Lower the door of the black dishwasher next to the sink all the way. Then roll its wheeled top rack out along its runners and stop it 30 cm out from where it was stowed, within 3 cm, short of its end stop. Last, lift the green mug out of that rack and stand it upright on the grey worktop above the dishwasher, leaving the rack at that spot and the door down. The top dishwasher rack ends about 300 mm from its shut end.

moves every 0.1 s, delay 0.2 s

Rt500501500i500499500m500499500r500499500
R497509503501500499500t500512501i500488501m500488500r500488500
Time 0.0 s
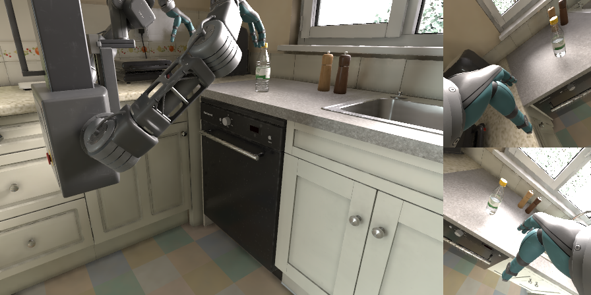C521 R520501512500600499580500560096t515488623i521606624m504606625r487607622e496503422 L456496596500600500419500441096t515512623i521394624m504394625r487393622e369507571

R492522508502500497500t500511501i500487501
R487535512503500495500t500515501i500487501m500488500r500489500
R483543516504500494500t500513500i500488500m500488500r500489500
R482548517505501494500t500513500i500489500m500488500r500488500
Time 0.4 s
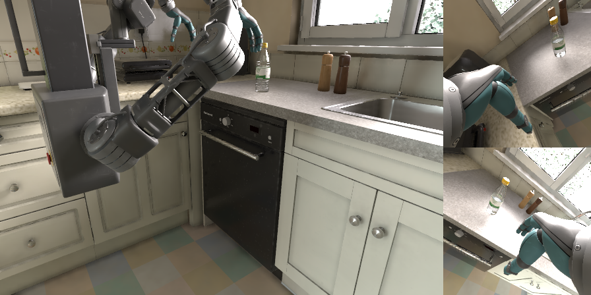C521 R518507515503600501580497560081t515498624i521594625m504596625r487596622e498504420 L456496596500600500419500441096t515512623i521394624m504394625r487393622e369508571

R481548518505500494500t500501500i500501500m500497500r500494500
R481549517505500494500t500512500i500496500m500497500r500494500
R481549517505500494500t500503500m500496500r500496500
R481549518505500494500t501514499i500491499m500495499
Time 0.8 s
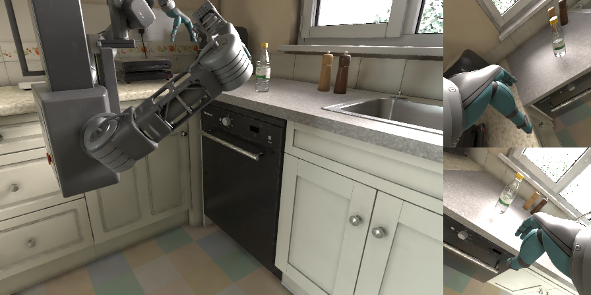C521 R510527522513599508579485559062t515509625i521586626m504586625r488585622e503510417 L456496596500600500419500441096t515512623i521394624m504394625r487393622e369507571

R481549518504500494500t500498500i500498500m500496500
R482549518504501494500e501507516
R484549518505500494500e500508519
R488550517505500494500
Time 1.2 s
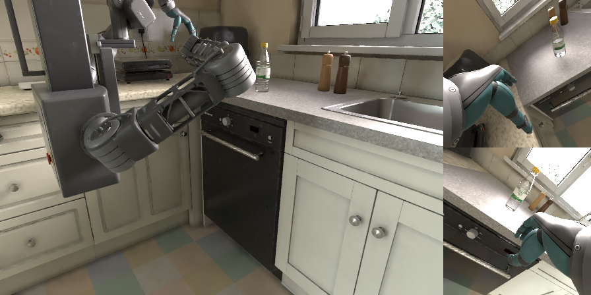C521 R503548530522596515578474557048t515517624i521579625m504581625r488581622e505514421 L456496596500600500419500441096t515512623i521394624m504394625r487393622e369507571

R493552517504500494500
R499552517503500496500
R506551517502500498500
R513550516501500498500
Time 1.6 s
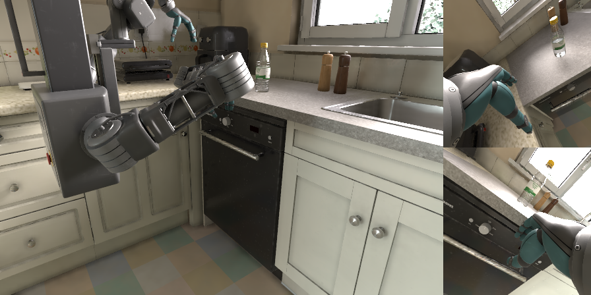C521 R499567536529593521575464555052t515513625i521580626m504580625r488581622e506519430 L456496596500600500419500441096t515512623i521394624m504394625r487393622e369508571

R518549515501500498500
R519549514501500499500
R518548513501500499500
R514546510501500499500
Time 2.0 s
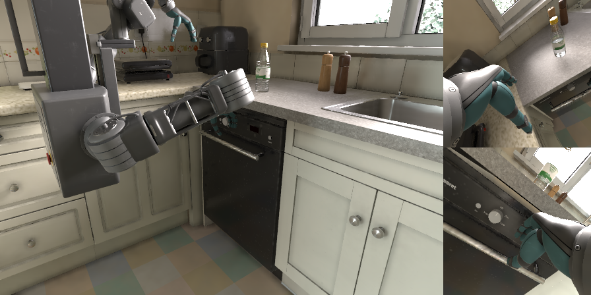C521 R504591544532592523574461554052t515513625i521580626m504580625r488581622e507529438 L456496596500600500419500441096t515512623i521394624m504394625r487393622e369508571

R509543506
R504537502
R502529501
R500519500
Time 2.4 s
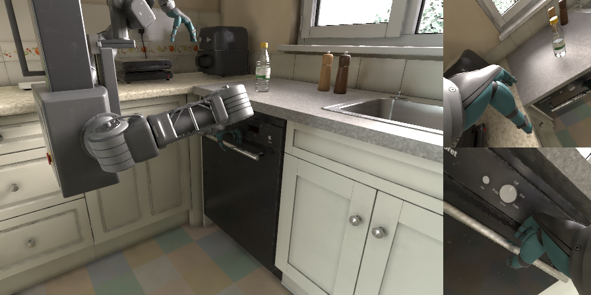C521 R509610548533591523574460554052t515513625i521580626m504580625r488581622e508540444 L456496596500600500419500441096t515512623i521394624m504394625r487393622e369508571

R500508500
hold
hold
R499500499
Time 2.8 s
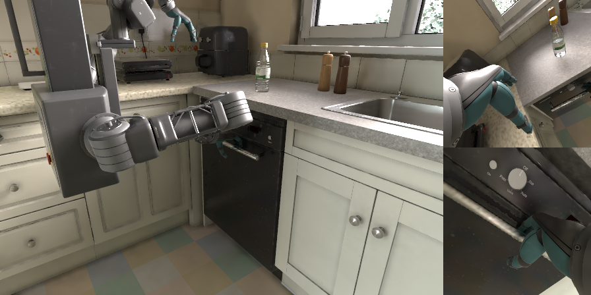C521 R509617548533591524574459554052t515513625i521580626m504580625r488581622e508545446 L456496596500600500419500441096t515512623i521394624m504394625r487393622e369508571

R492501495
R485502489
R477505483501500499500
R471508479501500498500
R459513472501500498500i499491500
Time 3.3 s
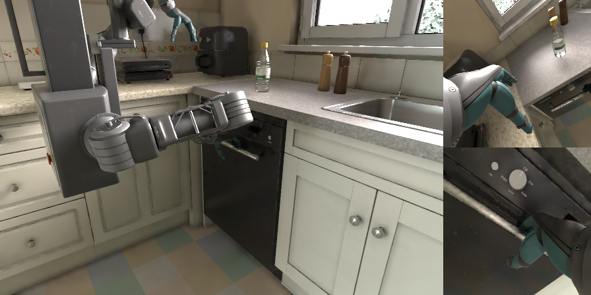C521 R506617546533591524574459554053t515513625i521582626m504580625r488581622e508545445 L456496597500600500419500441096t515512623i521394624m504394625r487393622e369508571

R448517465501500498500i499486500r500493500
R446520463502500498500i499486500r500494499
R453522468502500497500i500486500r500494499
R459521472502500497500i500488500
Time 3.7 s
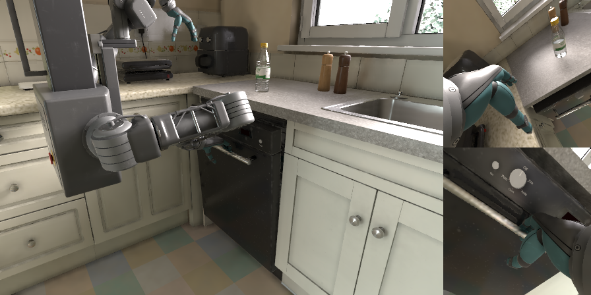C521 R497619539535590525573456553057t515513625i521589625m504581626r487585622e508546446 L457496597501600500419501441096t515512623i521394624m504394625r487393622e369508571

R461520473501500497500r500500501
R463517475500499498500r500502501
R468509479500499499500
R476490484
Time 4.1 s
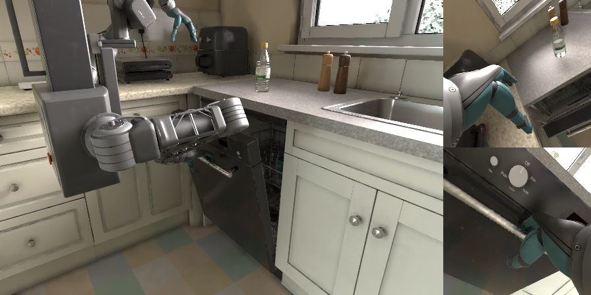C521 R477628524540587529571451551052t515513625i521580625m504580625r488579621e504552452 L456496597501600500419500441096t515512623i521394624m504394625r487393622e369508571

R483472488e495483504
R488468491i500497500e495471503
R490474494i500501500e492471505
R494486497i500506500e495482503
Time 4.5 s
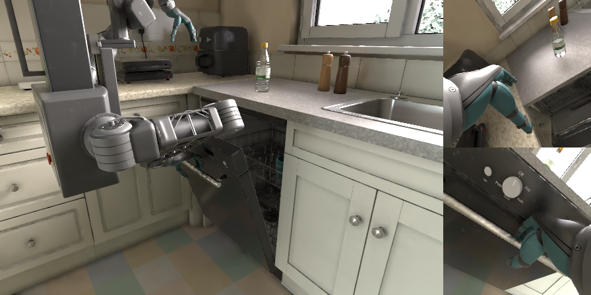C521 R467624517540587529570450551050t515513625i521575625m504580625r487580622e502552456 L456496597500600500419500441096t515512623i521394624m504394625r487393622e369508571

R498495499i500506500
hold
Ri500502500
R500498500t500505500i500495500m500495500r500495500
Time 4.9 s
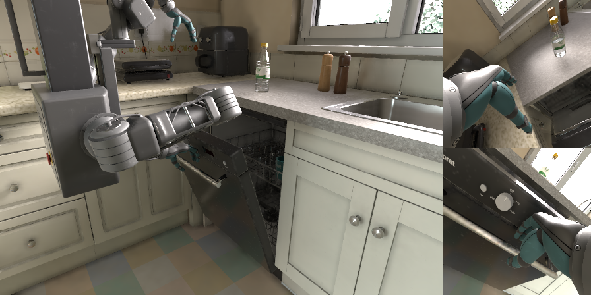C521 R464618515540587529570450551051t515513625i521578625m504580625r487580622e500544457 L456496597500600500419500441096t515512623i521394624m504394625r487393622e369508571

R498487498498500503500i500495500e498481496
R495474494495500507500t500505500i500495500m500495500r500495500e502469487
R491460490492500511500t500505500i500495500m500495500r500494500
R490452488490500514500t500504500i500495500m500495500
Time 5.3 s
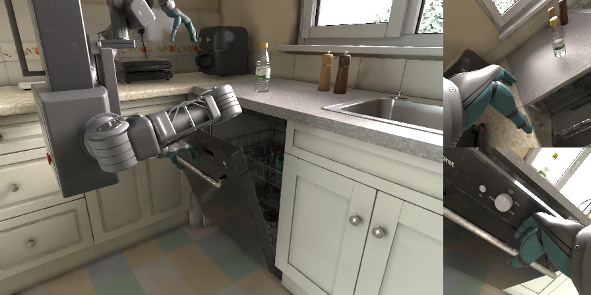C521 R464615515539588528571452552045t515516625i521576625m504577625r488577622e500541456 L456496597500600500419500441096t515512623i521394624m504394625r487393622e369508571

R493450490489500516500t500505500i500495500m500495500r500494500
R498452495489500516500t500505500i500495500m500495500r500494500
R507456503488500516500t500505500i500495500m500495500r500494500
R517462510488500516500t500505500i500495500m500495500r500494500
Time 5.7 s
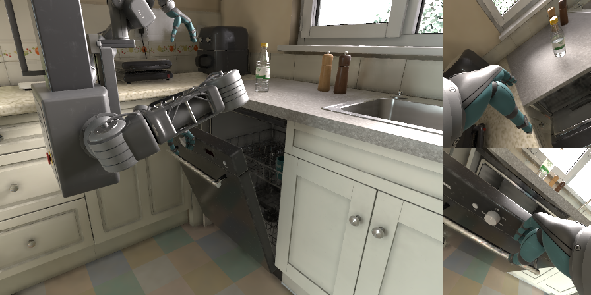C521 R460597510521596515578474557034t515521625i521570625m504571625r488571622e505530443 L456496596500600500419500441096t515512623i521394624m504394625r487393622e369507572

R529469518489500516500t500506500i500495500m500495500r500494500
R537475525489500515500t500506500i500495500m500495500r500494500
R543478530489500515500t500506500i500495500m500495500r500494500
R544482532490500515500t500506500i500495500m500494500r500495500
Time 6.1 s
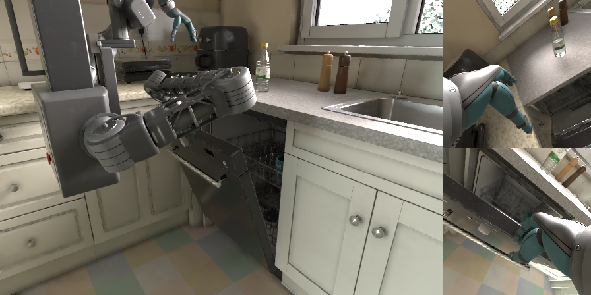C521 R466581513498600498581502559022t515527625i521564625m504565626r488563622e509528432 L456496596501600500419500441096t515512623i521394624m504394625r487393622e369507572

R543492530490500515500t500506500i500495500m500494500
R540505527490500514500t500504499i500498500m500499500
R532525523492500511500t501513496i500493498m500496498
R523542517495500507500t500502500i500499500m500499500
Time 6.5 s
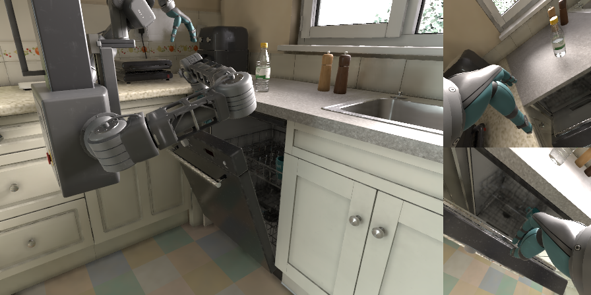C521 R483573526476595482577530556009t515535625i521558626m504558626r488557622e509532436 L456496596500600500419500441096t515512623i521394624m504394625r487393622e369507572

R511552507497500505500m500499500
R498553497498500503500
R482547486499500502500
R469539478e509522486
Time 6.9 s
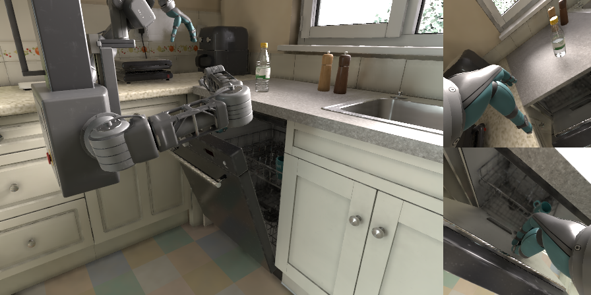C521 R492588533463589473572545553001t516540624i521555625m504556625r488556622e509542442 L456496597500600500419500441096t515512623i521394624m504394625r487393622e369507572

R460539472499500500500t499493502e508521486
R458539471t499492502e506520489
R461539473t499491502e505517490
R465540475t499492502
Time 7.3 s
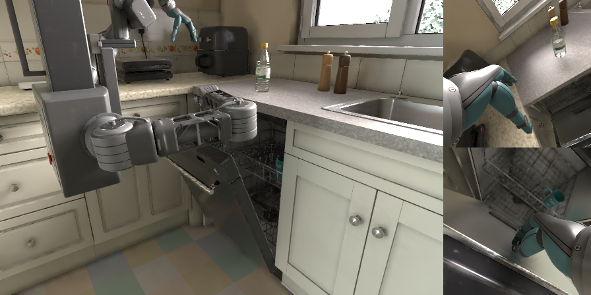C521 R482605525462588472571547552000t516543623i521556626m504556625r488556622e512551438 L456496597501600500419500441096t515512623i521394624m504394625r487393622e369508571

R467541476
R467543476t499495501
R469545478
R471546479t500498500
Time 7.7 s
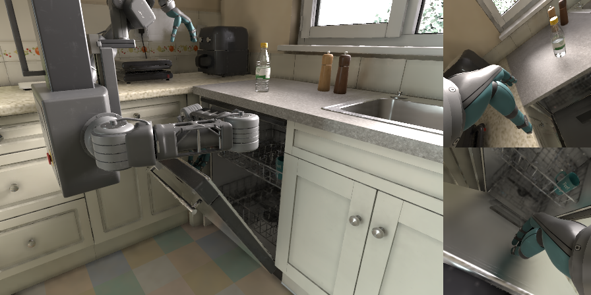C521 R467622514462588472571547552005t515536625i521556626m504556625r488556622e513558435 L456496597501600500419500441096t515512623i521394624m504394625r487393622e369508572

R473547481
R475549482t500501500
R477550484t500501500
R478551485t500502500
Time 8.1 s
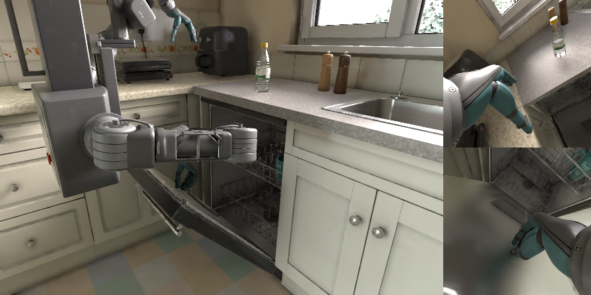C521 R456639506462588472571547552007t514534625i521556626m504556625r488556622e512568436 L456496597500600500419500441096t515512623i521394624m504394625r487393622e369507571

R480552486
R482553486t500502500
R483554487
R484554488t501502499
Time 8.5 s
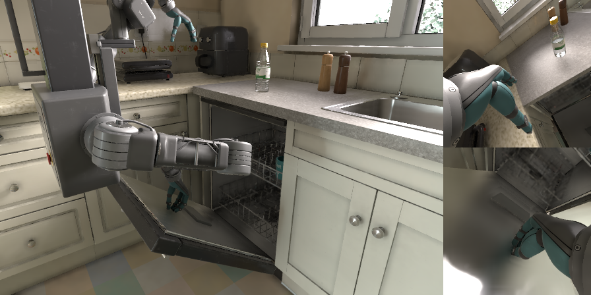C521 R446663499462588472571548552005t515536625i521556626m504556625r488556622e509580438 L456496597500600500419500441096t515512623i521394624m504394625r487393622e369507571

R484554489
R485554489
R484554488
R483554487e476537495
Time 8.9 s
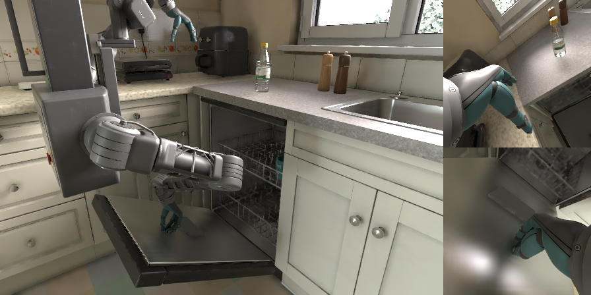C521 R439685494462588472571548552003t515537624i521554625m504556625r488556622e502593439 L456496596500600500419500441096t515512623i521394624m504394625r487393622e369507571

R483554486i500505501e474536493
R483555486i501506502e473532496
R486554488500500499500i501506502m500502501
R488552490i501507503m500503502
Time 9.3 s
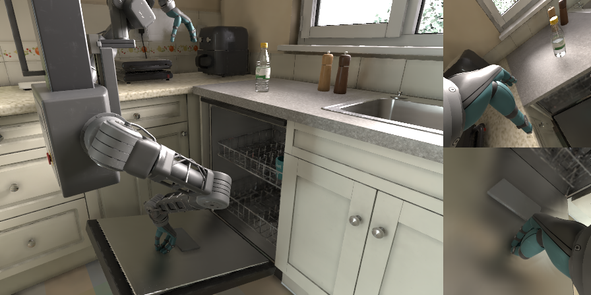C521 R432708489461588472571548552000t515538624i521552624m504555624r488556622e493607438 L456496597500600500419500441096t515512623i521394624m504394625r487393622e369507572

R491545492e471527491
R493538494i500507502e474524488
R496529495m499502501
R497523496i500506502m499501501
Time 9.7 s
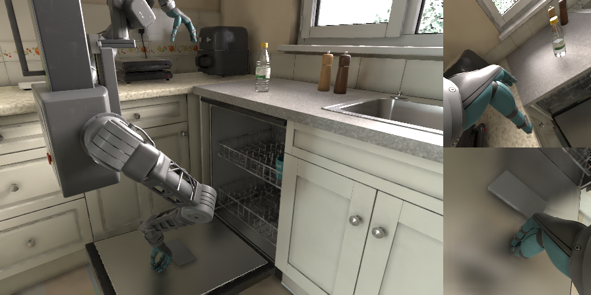C521 R427729485462588472571547552002t515538624i521554625m504556625r488556622e481618437 L456496597500600500419500441096t515512623i521394624m504394625r487393622e369507571

R499514497
hold
Ri501512504m500507503
Ri501513503m500508503r500501500
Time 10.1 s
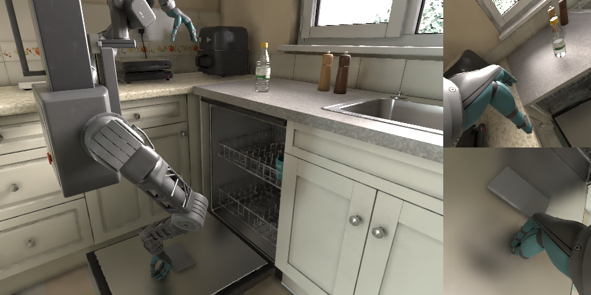C521 R426737485462588473571547552000t515538624i521551624m504551624r488556622e475623436 L456496597501600500419500441096t515512623i521394624m504394625r487393622e369507572

R497504495t500494500i501521503m500515503r500506500
R500496498501500499500t500482501i501533502m500527503r499520501
R505484502502500497500t500482500i500534501m500528502r500519500
R515469509504499494500i500536499m500525501r500513499
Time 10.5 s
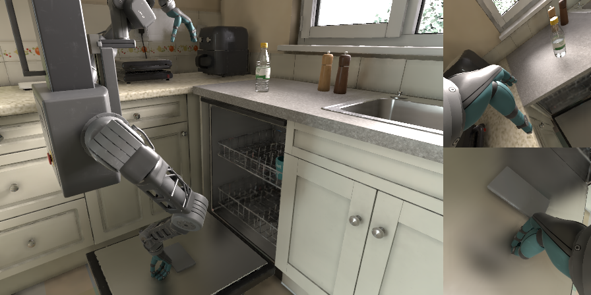C521 R426737485462588473571547552001t515537624i521552623m504553623r488557622e475623436 L456496597501600500419500441096t515512623i521394624m504394625r487393622e369508572

R521457515506499493500i500521498
R522452518506499492500i500496500m500498500r500501500
R520453518506499492500i500485501m500493500
R520454521506499492500i500484501
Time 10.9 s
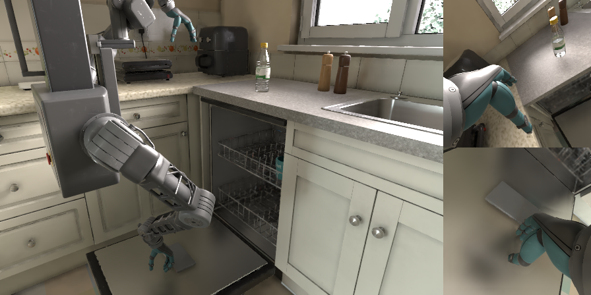C521 R430725487469592478574538556053t515520624i521592624m504583625r487576621e483618435 L456496597501600500419500441096t515512623i521394624m504394625r487393622e369508571

R523455524507499492500m500496500
R525458526507499492500
R525460526506499492500
R525462528506498492500
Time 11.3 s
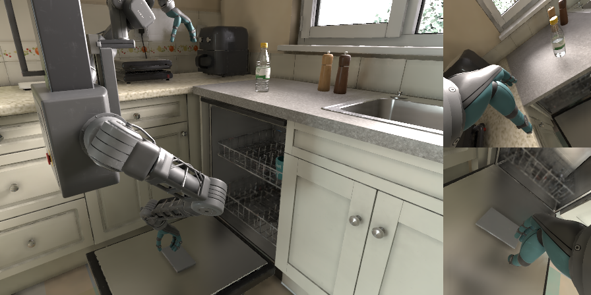C521 R438708495479597485576526559043t515519624i521577625m504577625r487576622e492609437 L456496596500600500419500441096t515512623i521394624m504394625r487393622e369508571

R525463529506498492500
R526464529506499492500e510482505
R526464529506499492500
R525464528507499492500
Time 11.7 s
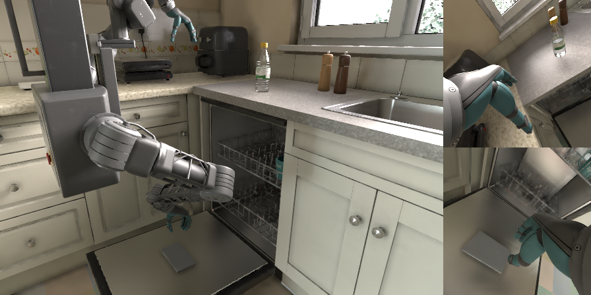C521 R451690508492600496577509563042t515519624i521575625m504575625r487576622e498600441 L456496596500600500419500441096t515512623i521394624m504394625r487393622e369508571

R525463529507499492500
R526464529506499493500
R526464529506498493500
R526464528507498492500
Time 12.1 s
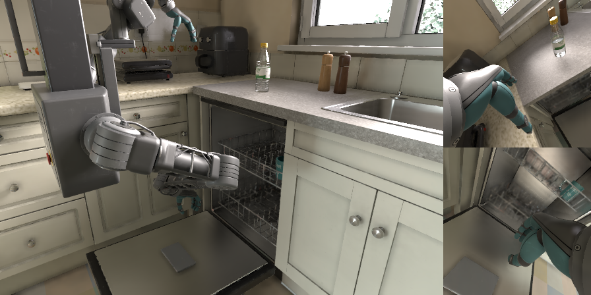C521 R462674521504600505576493564042t515519624i521575625m504575625r487576622e501591443 L456496596500600500419500441096t515512623i521394624m504394625r487393622e369508571

R525464529507499492500
R525464529507499492500
R525464529506499492500
R526464529506499492500e502477508
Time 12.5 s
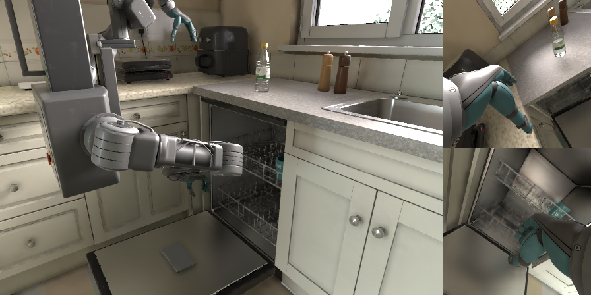C521 R473659534515598515573479565042t515519624i521575625m504575625r487576622e504582446 L456496596500600500419500441096t515512623i521394624m504394625r487393622e369508571

R527465528507499492500e501475509
R528467529507499492500e500472510
R529469529507498492500e497471513
R531471530506498492500e496472512
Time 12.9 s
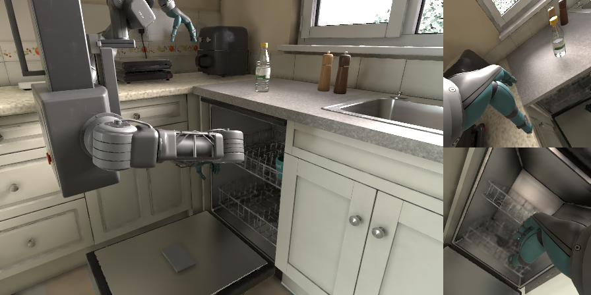C521 R485643547526594525569465563042t515519624i521575625m504575625r487576622e505573450 L456496596500600500419500441096t515512623i521394624m504394625r487393622e369507571

R534474531506499493500e495478510
R537478531e494486510
R539481531
R540485531
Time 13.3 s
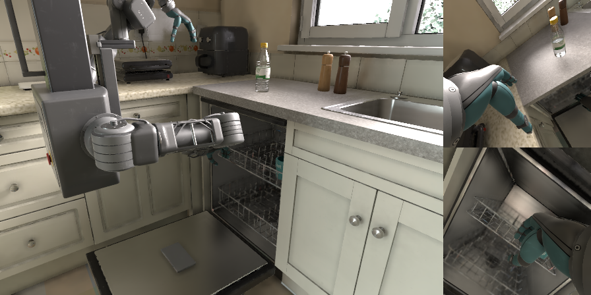C521 R497632558534588532563453561042t515519624i521575625m504575625r487576622e503561455 L456496597500600500419500441096t515512623i521394624m504394625r487393622e369508571

R538489529
R531493522
R521497515
R511500507
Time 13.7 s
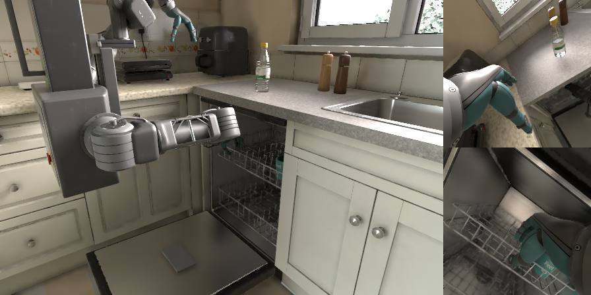C521 R515624574536587534563451560042t515519624i521575625m504575625r487576622e500559459 L456496596500600500419500441096t515512623i521394624m504394625r487393622e369508571

hold
R500500500
hold
R501502501
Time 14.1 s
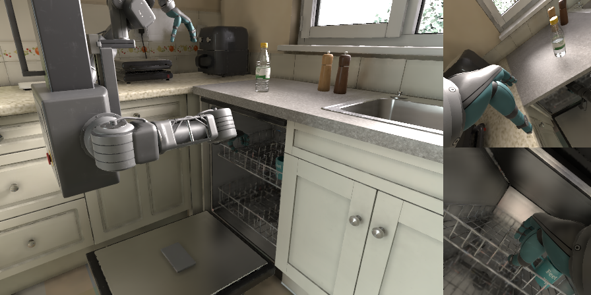C521 R521623578536587534563450560042t515519624i521575625m504575625r487576622e498561461 L456496596500600500419500441096t515512623i521394624m504394625r487393622e369508571

R505510504
R510520507e493525505
R513528509e489535505
R512533508
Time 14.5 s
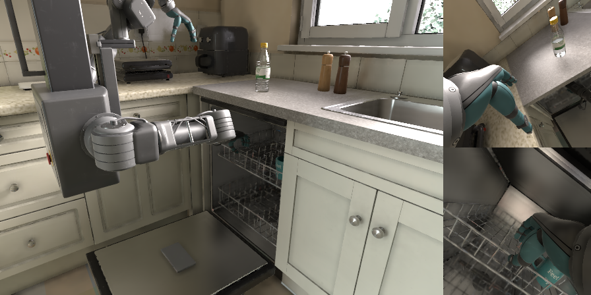C521 R523626579536587534563450560042t515519624i521575625m504575625r487576622e497562462 L456496596500600500419500441096t515512623i521394624m504394625r487393622e369508571

R507533505
R501529501
R492518494
R484506488e508486498
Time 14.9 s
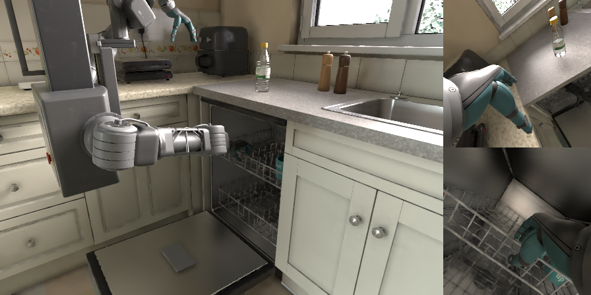C521 R526637582536587534563451560042t515519624i521575625m504575625r487576622e491575465 L456496596500600500419500441096t515512623i521394624m504394625r487393622e369507572

R479501484e512480494
R475499481e513481492
R465500476i500497500e512481493
R459501472e510480493
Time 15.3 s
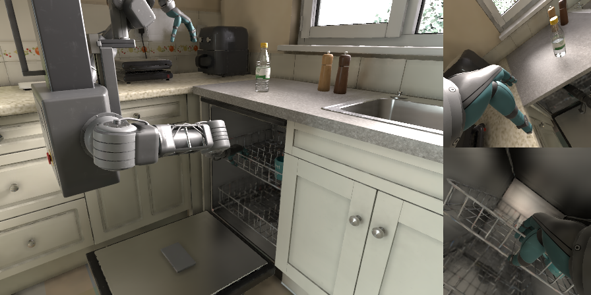C521 R520642577536587535563450560043t515519624i521578625m504575625r487576622e493571465 L456496597501600500419500441096t515512623i521394624m504394625r487393622e369507572

R457501470i500496500e507483496
R458501470e505484496
R457501471i500496501e502489499
R457501471e500492501
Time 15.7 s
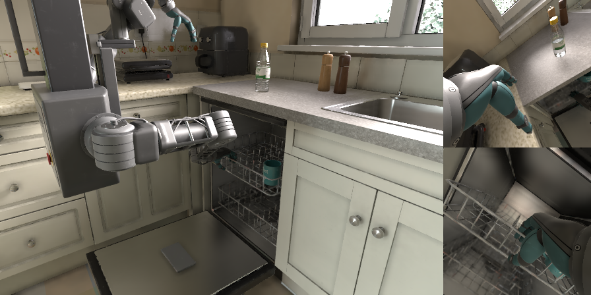C521 R503642565536587535563450560042t515519624i521576625m504575625r487576622e497563461 L456496597501600500419500441096t515512623i521394624m504394625r487393622e369508571

R457502471
R459501471
R462500474i500497499
R466501477
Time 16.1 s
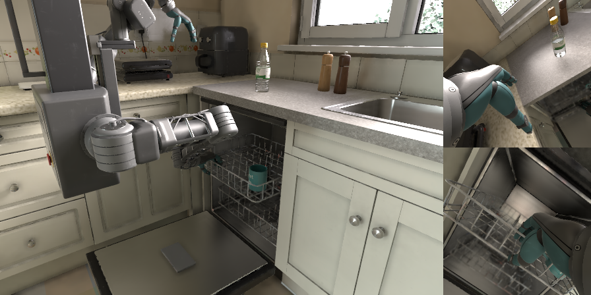C521 R488642554536587535563450560041t515519624i521575626m504575625r487576622e498560461 L456496597500600500419500441096t515512623i521394624m504394625r487393622e369508571

R471501480
R475501483
R479500485i499500500
R482500488i499500500
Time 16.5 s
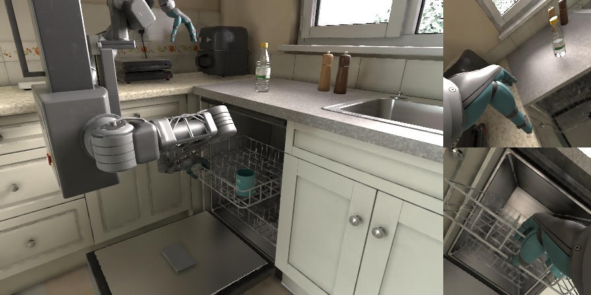C521 R473642543536587535563450560040t515519624i521573625m504575625r487576622e497560462 L456496596501600500419500441096t515512623i521394624m504394625r487393622e369508571

R484500490i500501500
R487501491
R492501494
hold
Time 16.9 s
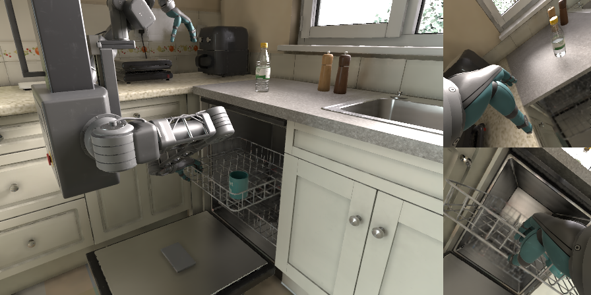C521 R465642537536587534563450560041t515519624i520574625m504575625r487576622e495561464 L456496596500600500419500441096t515512623i521394624m504394625r487393622e369508571

hold
hold
Ri500501500
R501498501t500493500i500507500m500506500r500506500
R503489502t500482500i500518500m500518500r500516500e506498494
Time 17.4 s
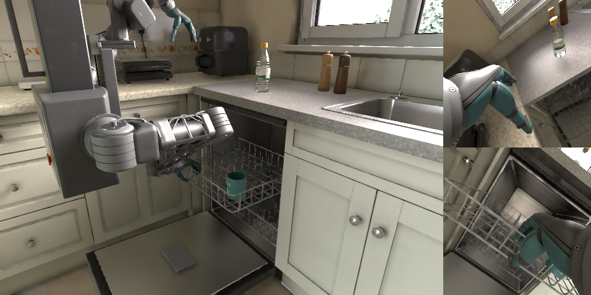C521 R463642536536587534563450560041t515519624i521575625m504575625r487576622e494561465 L456496596500600500419500441096t515512623i521394624m504394625r487393622e369508571

R504477503t500472500i500528499m500528500r500524501e509493491
R504464502500501503500t500476499i500524499m500525500r500521500e512480489
R504454501500502508500t500485498
R508450497499502512500r500508499
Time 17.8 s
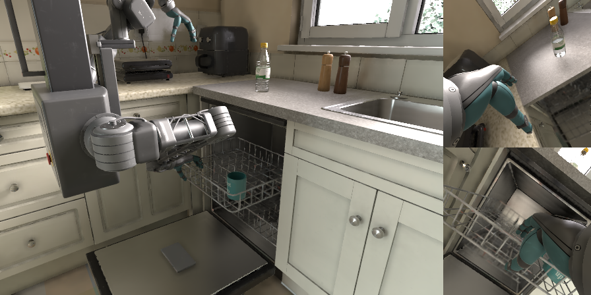C521 R464636537535587534563451560086t515497625i521598626m504597626r487595623e496560463 L456496596500600500419500441096t515512623i521394624m504394625r487393622e369508571

R515453491499502514500
R530469483499503514500
R543487478499503514500
R549498475499503514500
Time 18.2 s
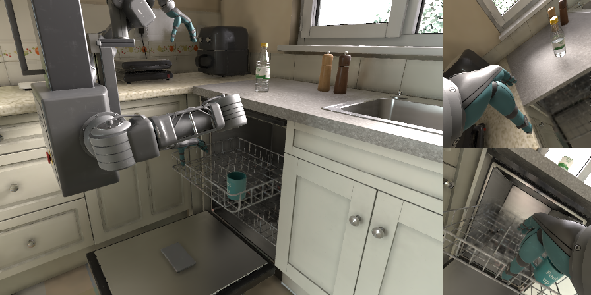C521 R469616534521592532573463558096t515488623i521606624m504606626r487606622e504548452 L456496597500600500419500441096t515512623i521394624m504394625r487393622e368507572

R550502475499503513500
R550504475499503512500
R550504475500502512500
R550503475500502512500e505508443
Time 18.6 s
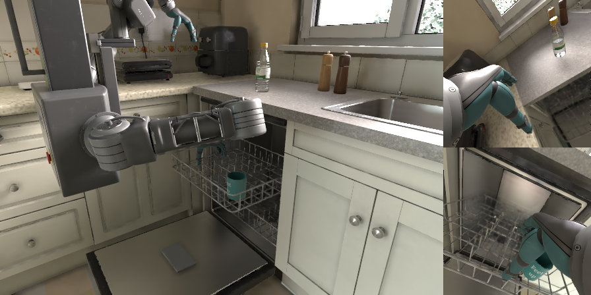C521 R489615524503595530581480555096t515488623i521606624m504606626r487607622e515546427 L456496596501600500419500441096t515512623i521394624m504394625r487393622e368507572

R549503476499503512500e501509451
R542503479499503510500e499506461
R533502484500502508500e498502472
R518501491e498499487
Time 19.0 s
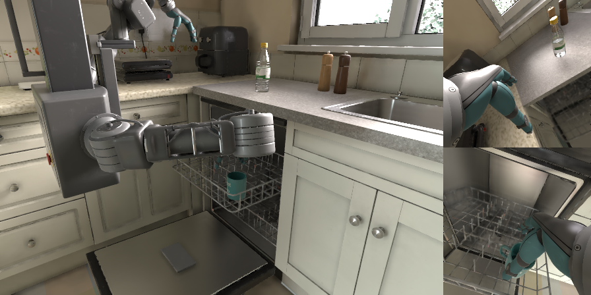C521 R507617515489595529585494553096t515488623i521606624m504606626r487607622e518548403 L456496596501600500419500441096t515512623i521394624m504394625r487393622e369508571

R506501497e499498497
hold
hold
hold
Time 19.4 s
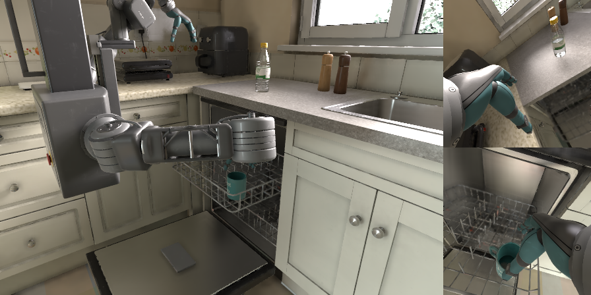C521 R516617510483594529586500551096t515488623i521606624m504606626r487607622e517549396 L456496596500600500419500441096t515512623i521394624m504394625r487393622e369508571

hold
R499508501
R499517501
R499524501
R499526501
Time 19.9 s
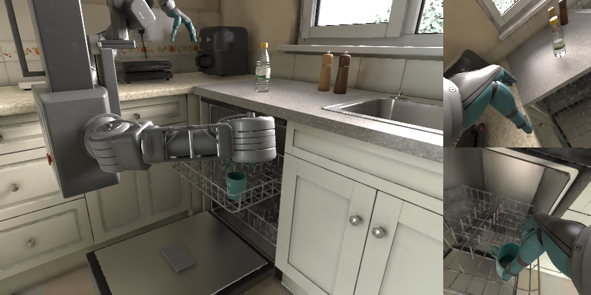C521 R515618511483594529586500551096t515488623i521606624m504606626r487607622e517549396 L456496596500600500419500441096t515512623i521394624m504394625r487393622e369508571

R499526501
R500524500
R500521500
R500517500
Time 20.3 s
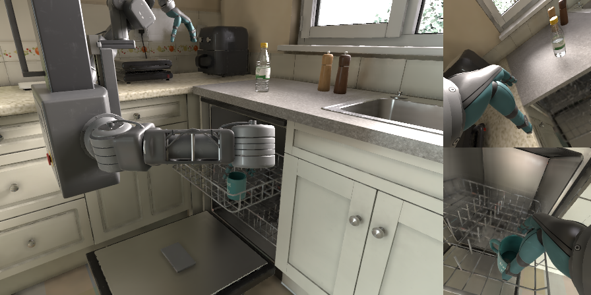C521 R515629511483594529586500551096t515488623i521606624m504606626r487607622e518554399 L456496596500600500419500441096t515512623i521394624m504394625r487393622e369508571

R500510500
hold
hold
hold
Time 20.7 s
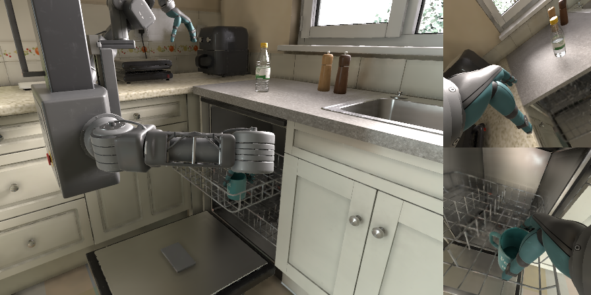C521 R515636511483594529586500552096t515487623i521606624m504606626r487607622e518558400 L456496596500600500419500441096t515512623i521394624m504394625r487393622e369508571

hold
Rt500516502i500484502m500488500r500488500
hold
Rt500508501i500486500m500489499r500489500
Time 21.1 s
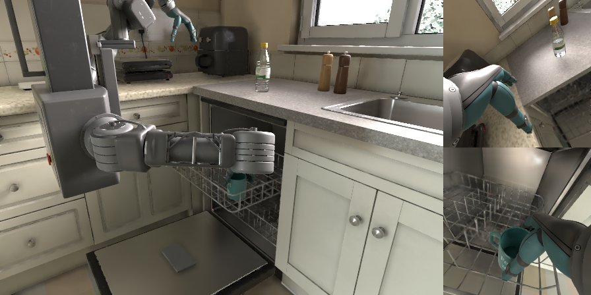C521 R515636511483594529586500551096t515488623i521605624m504606626r487606622e518558400 L456496596500600500419500441096t515512623i521394624m504394625r487393622e369508571

R500500500t500494500i500504500m500489500r500489500
Ri500505500m500488500r500489500
Rt501518501i500493501m500498500r500496500
Rt502540499i500480500m500498500
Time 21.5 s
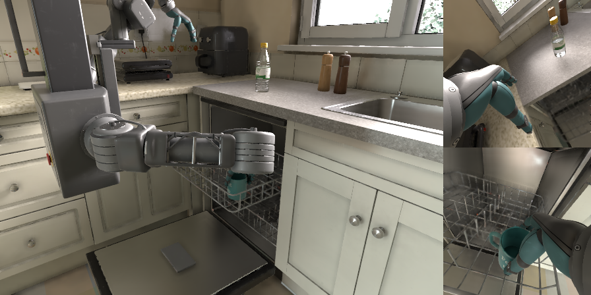C521 R515636511483594529586500551085t515494625i521595626m504591625r487590622e518558400 L456496596500600500419500441096t515512623i521394624m504394625r487393622e369508571

Rt502551494i499473499m500493499
R500497500t502538495i499474499m500487499
R501490500t502536494i499471498m500484498r500498500
R501480501m500485498r501494499
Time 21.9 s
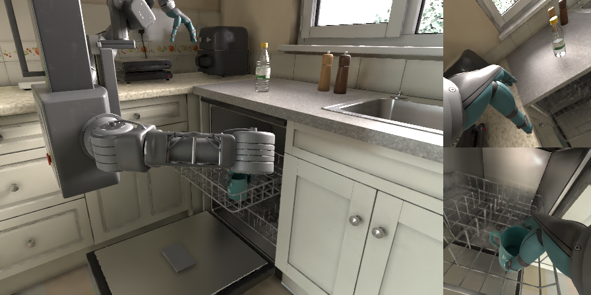C521 R515636511483594529586500551072t515507625i521594625m504593625r487589622e518558400 L456496596500600500419500441096t515512623i521394624m504394625r487393622e369508571

R500470501
R500461500
R500456500i499474499r500501500e498478492
R501457500e497476495
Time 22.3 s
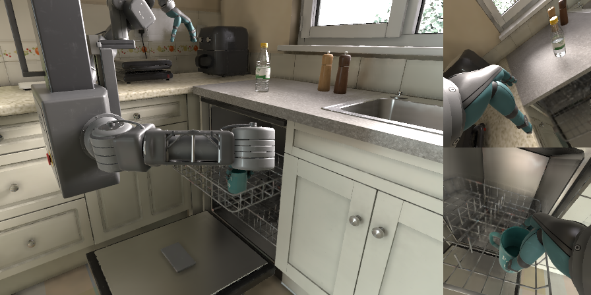C521 R515627511483594529586500551072t515505625i521592625m504591625r487586621e518555398 L456496596500600500419500441096t515512623i521394624m504394625r487393622e369508571

R500462500
R500473500m501487499r500496500
R500486500
hold
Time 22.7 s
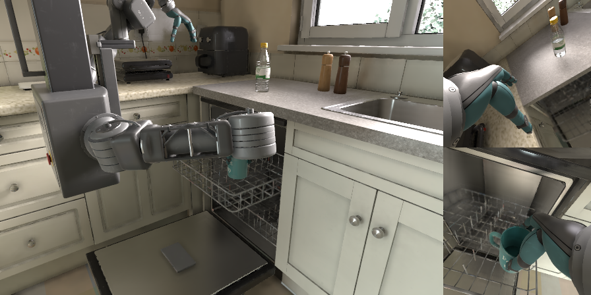C521 R515611511483594529586499551072t514505625i521592625m504591625r487587621e517546396 L456496597500600500419500441096t515512623i521394624m504394625r487393622e369508571

R500500500500500501500r501500500
hold
hold
R497486497t503537495r500497500
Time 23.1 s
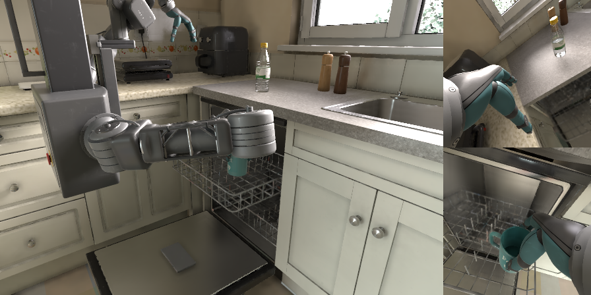C521 R515608511482594529586500551072t514505625i521592625m504591625r487587621e517545395 L456496596500600500419500441096t515512623i521394624m504394625r487393622e369508571

R494472493500501500500
R492459491
R492451491500501500500
R494446493500501500500t504537495r500499500
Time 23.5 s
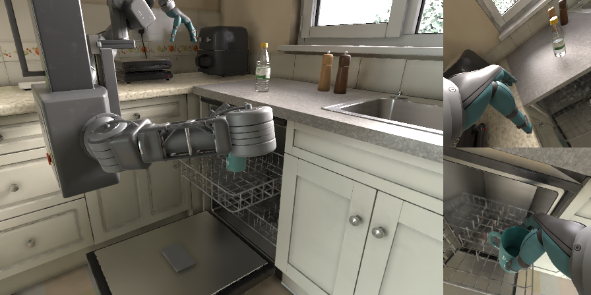C521 R513601509482594529586500551072t515505625i521592625m504591625r487586622e516543393 L456496596500600500419500441096t515512623i521394624m504394625r487393622e369508571

R497445495500501500500e493478494
R499444498500501500500e493477498
R500444499500501500500e493478500
R501445499500502500500
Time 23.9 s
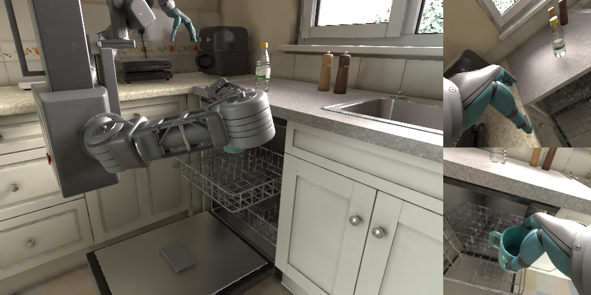C521 R511578506483594530587500549072t515505625i521592625m504591625r487586622e514535389 L456496596500600500419500441096t515512623i521394624m504394625r487393622e369508571

R501444499
R501444499500501500500
R502444500500501500500
R507445502500502500500e492479510
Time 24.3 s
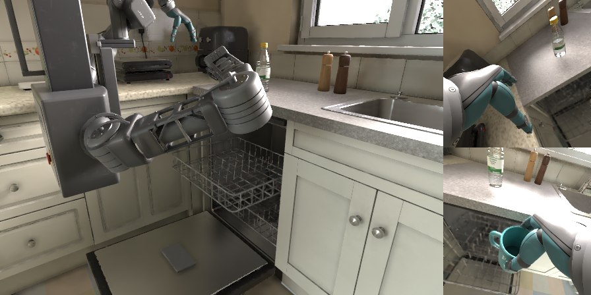C521 R511555506484594530588500547072t515505625i521592625m504591625r487586622e511527389 L456496596500600500419500441096t515512623i521394624m504394625r487393622e369508572

R512448506e492479514
R522455514500502500500e494483521
R532465521e497487528
R539478526500502500500
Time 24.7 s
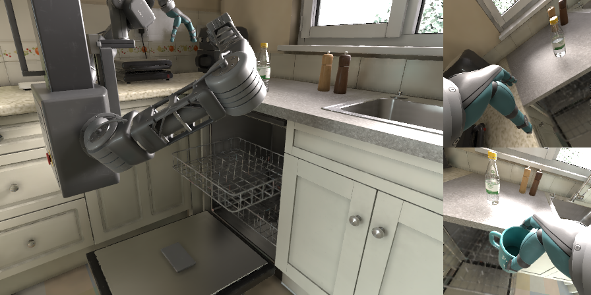C521 R514535507484594530589500546072t516505625i521592625m504591625r487586622e508518394 L456496596500600500419500441096t515512623i521394624m504394625r487393622e369508571

R544489529
R546498530501502499500t502537494
R546501530501502499500
R546503530
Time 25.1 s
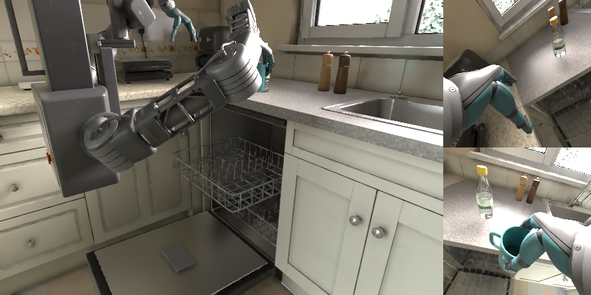C521 R532524519484594530590501544072t516505625i521592625m504591625r487586622e507515408 L456496596500600500419500441096t515512623i521394624m504394625r487393622e369507572

R545504530501502499500
R541507528501502499500
R534512523
R521518514
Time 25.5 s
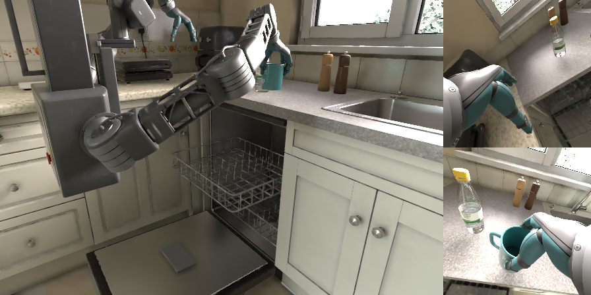C521 R551526532485594531591501542072t515505625i521592625m504591625r487586622e506517426 L456496596500600500419500441096t515512623i521394624m504394625r487393622e369507572

R509521505
R502519500500501499500
R500514499
hold
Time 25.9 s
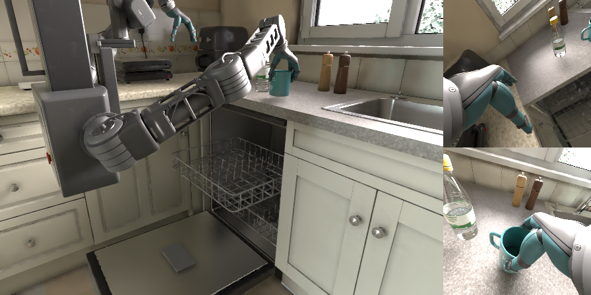C521 R558534537486594531591500541072t515505625i521592625m504591625r487586622e505521436 L456496596500600500419500441096t515512623i521394624m504394625r487393622e369507572

R501501500
hold
hold
R500500500t501528498i499480500m500490499
Rt500510500i500493501m500497500
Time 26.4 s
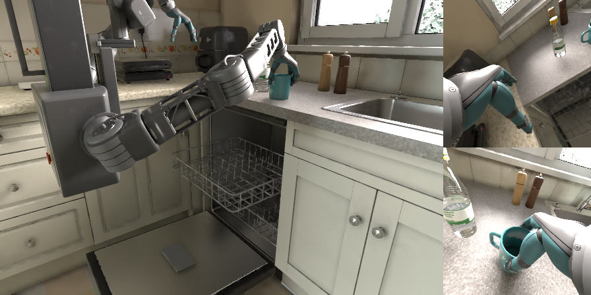C521 R558536537486594531591500541072t515505625i521592625m504591625r487586622e506523434 L456496596500600500419500441096t515512623i521394624m504394625r487393622e369507572

R500499500t500499500i500501500m500501500r500501500
Rt500497500i500503500m500503500r500504500
R500498500t500496500i500505500m500505500r500506500
R501497500t501484498i500513498m500515500r500516500
R501492500t501482497i500511499m500513500
R500485500t500488497i500506499m500508500
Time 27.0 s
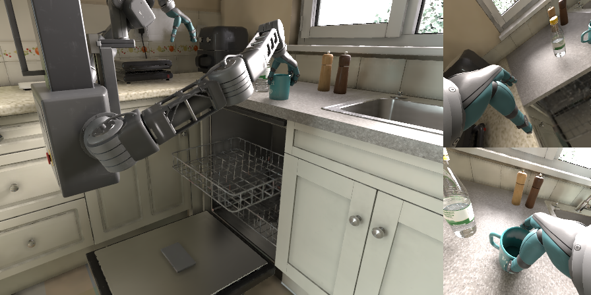C521 R558536537486594531591500541078t515501625i521595625m504593625r487589622e506522434 L456496596500600500419500441096t515512623i521394624m504394625r487393622e369507572

R498476500t500498500r500506500
R496470498
R491464491t500502501
R484463482i500502499
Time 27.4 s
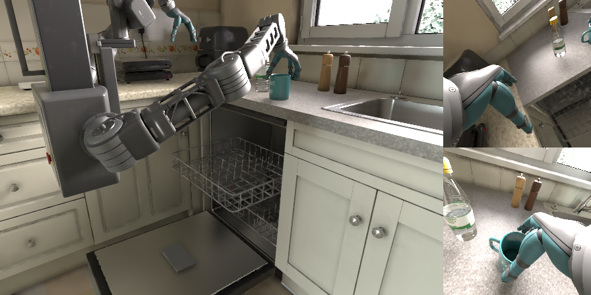C521 R558530537486594531591500541096t515485622i521604625m504606625r487604622e504520437 L456496596500600500419500441096t515512623i521394624m504394625r487393622e369507572

R475471472
R467483465t500501500e509487449
R464490462e507491446
R465492463e504494452
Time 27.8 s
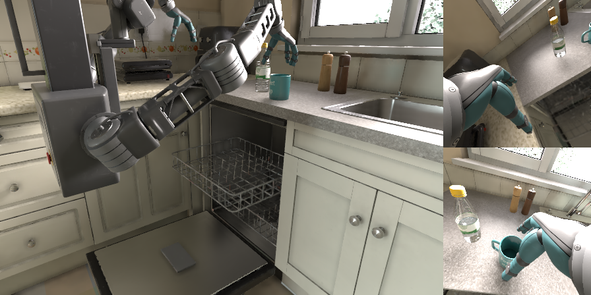C521 R551516530487594531591500540096t515487623i521602625m504606626r487607622e502514431 L456496597500600500419500441096t515512623i521394624m504394625r487393622e369507572

R471493469
R478494477
R488497487
hold
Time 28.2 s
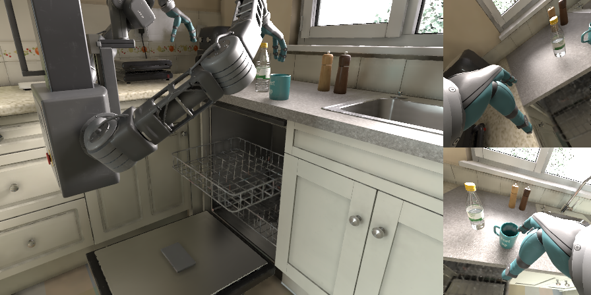C521 R537512515487594531592499540096t515488623i521601626m504606626r487607622e504511411 L456496596501600500419500441096t515512623i521394624m504394625r487393622e369507572

hold
hold
hold
hold
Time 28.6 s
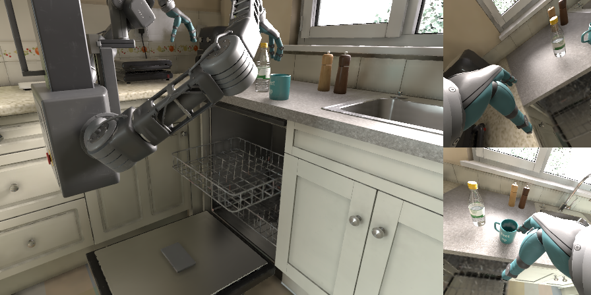C521 R534511511487594531591500540096t515488623i521601626m504606626r487607622e504511407 L456496596500600500419500441096t515512623i521394624m504394625r487393622e369507572

hold
hold
hold
hold
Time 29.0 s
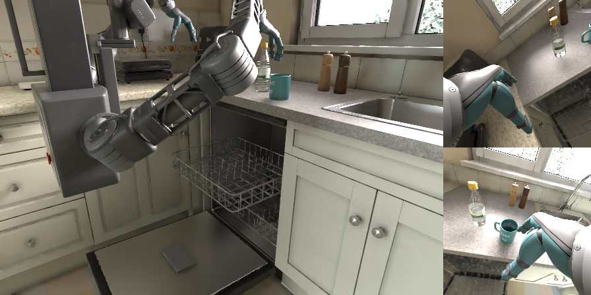C521 R534511511486594531591500540096t515488623i521601626m504606626r487607622e504511407 L456496596500600500419500441096t515512623i521394624m504394625r487393622e369507572

hold
hold
hold
hold
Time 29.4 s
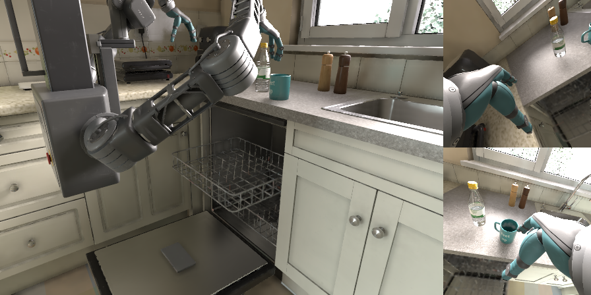C521 R534511511486594531591500540096t515488623i521601626m504606626r487607622e504511407 L456496596500600500419500441096t515512623i521394624m504394625r487393622e369507572

done
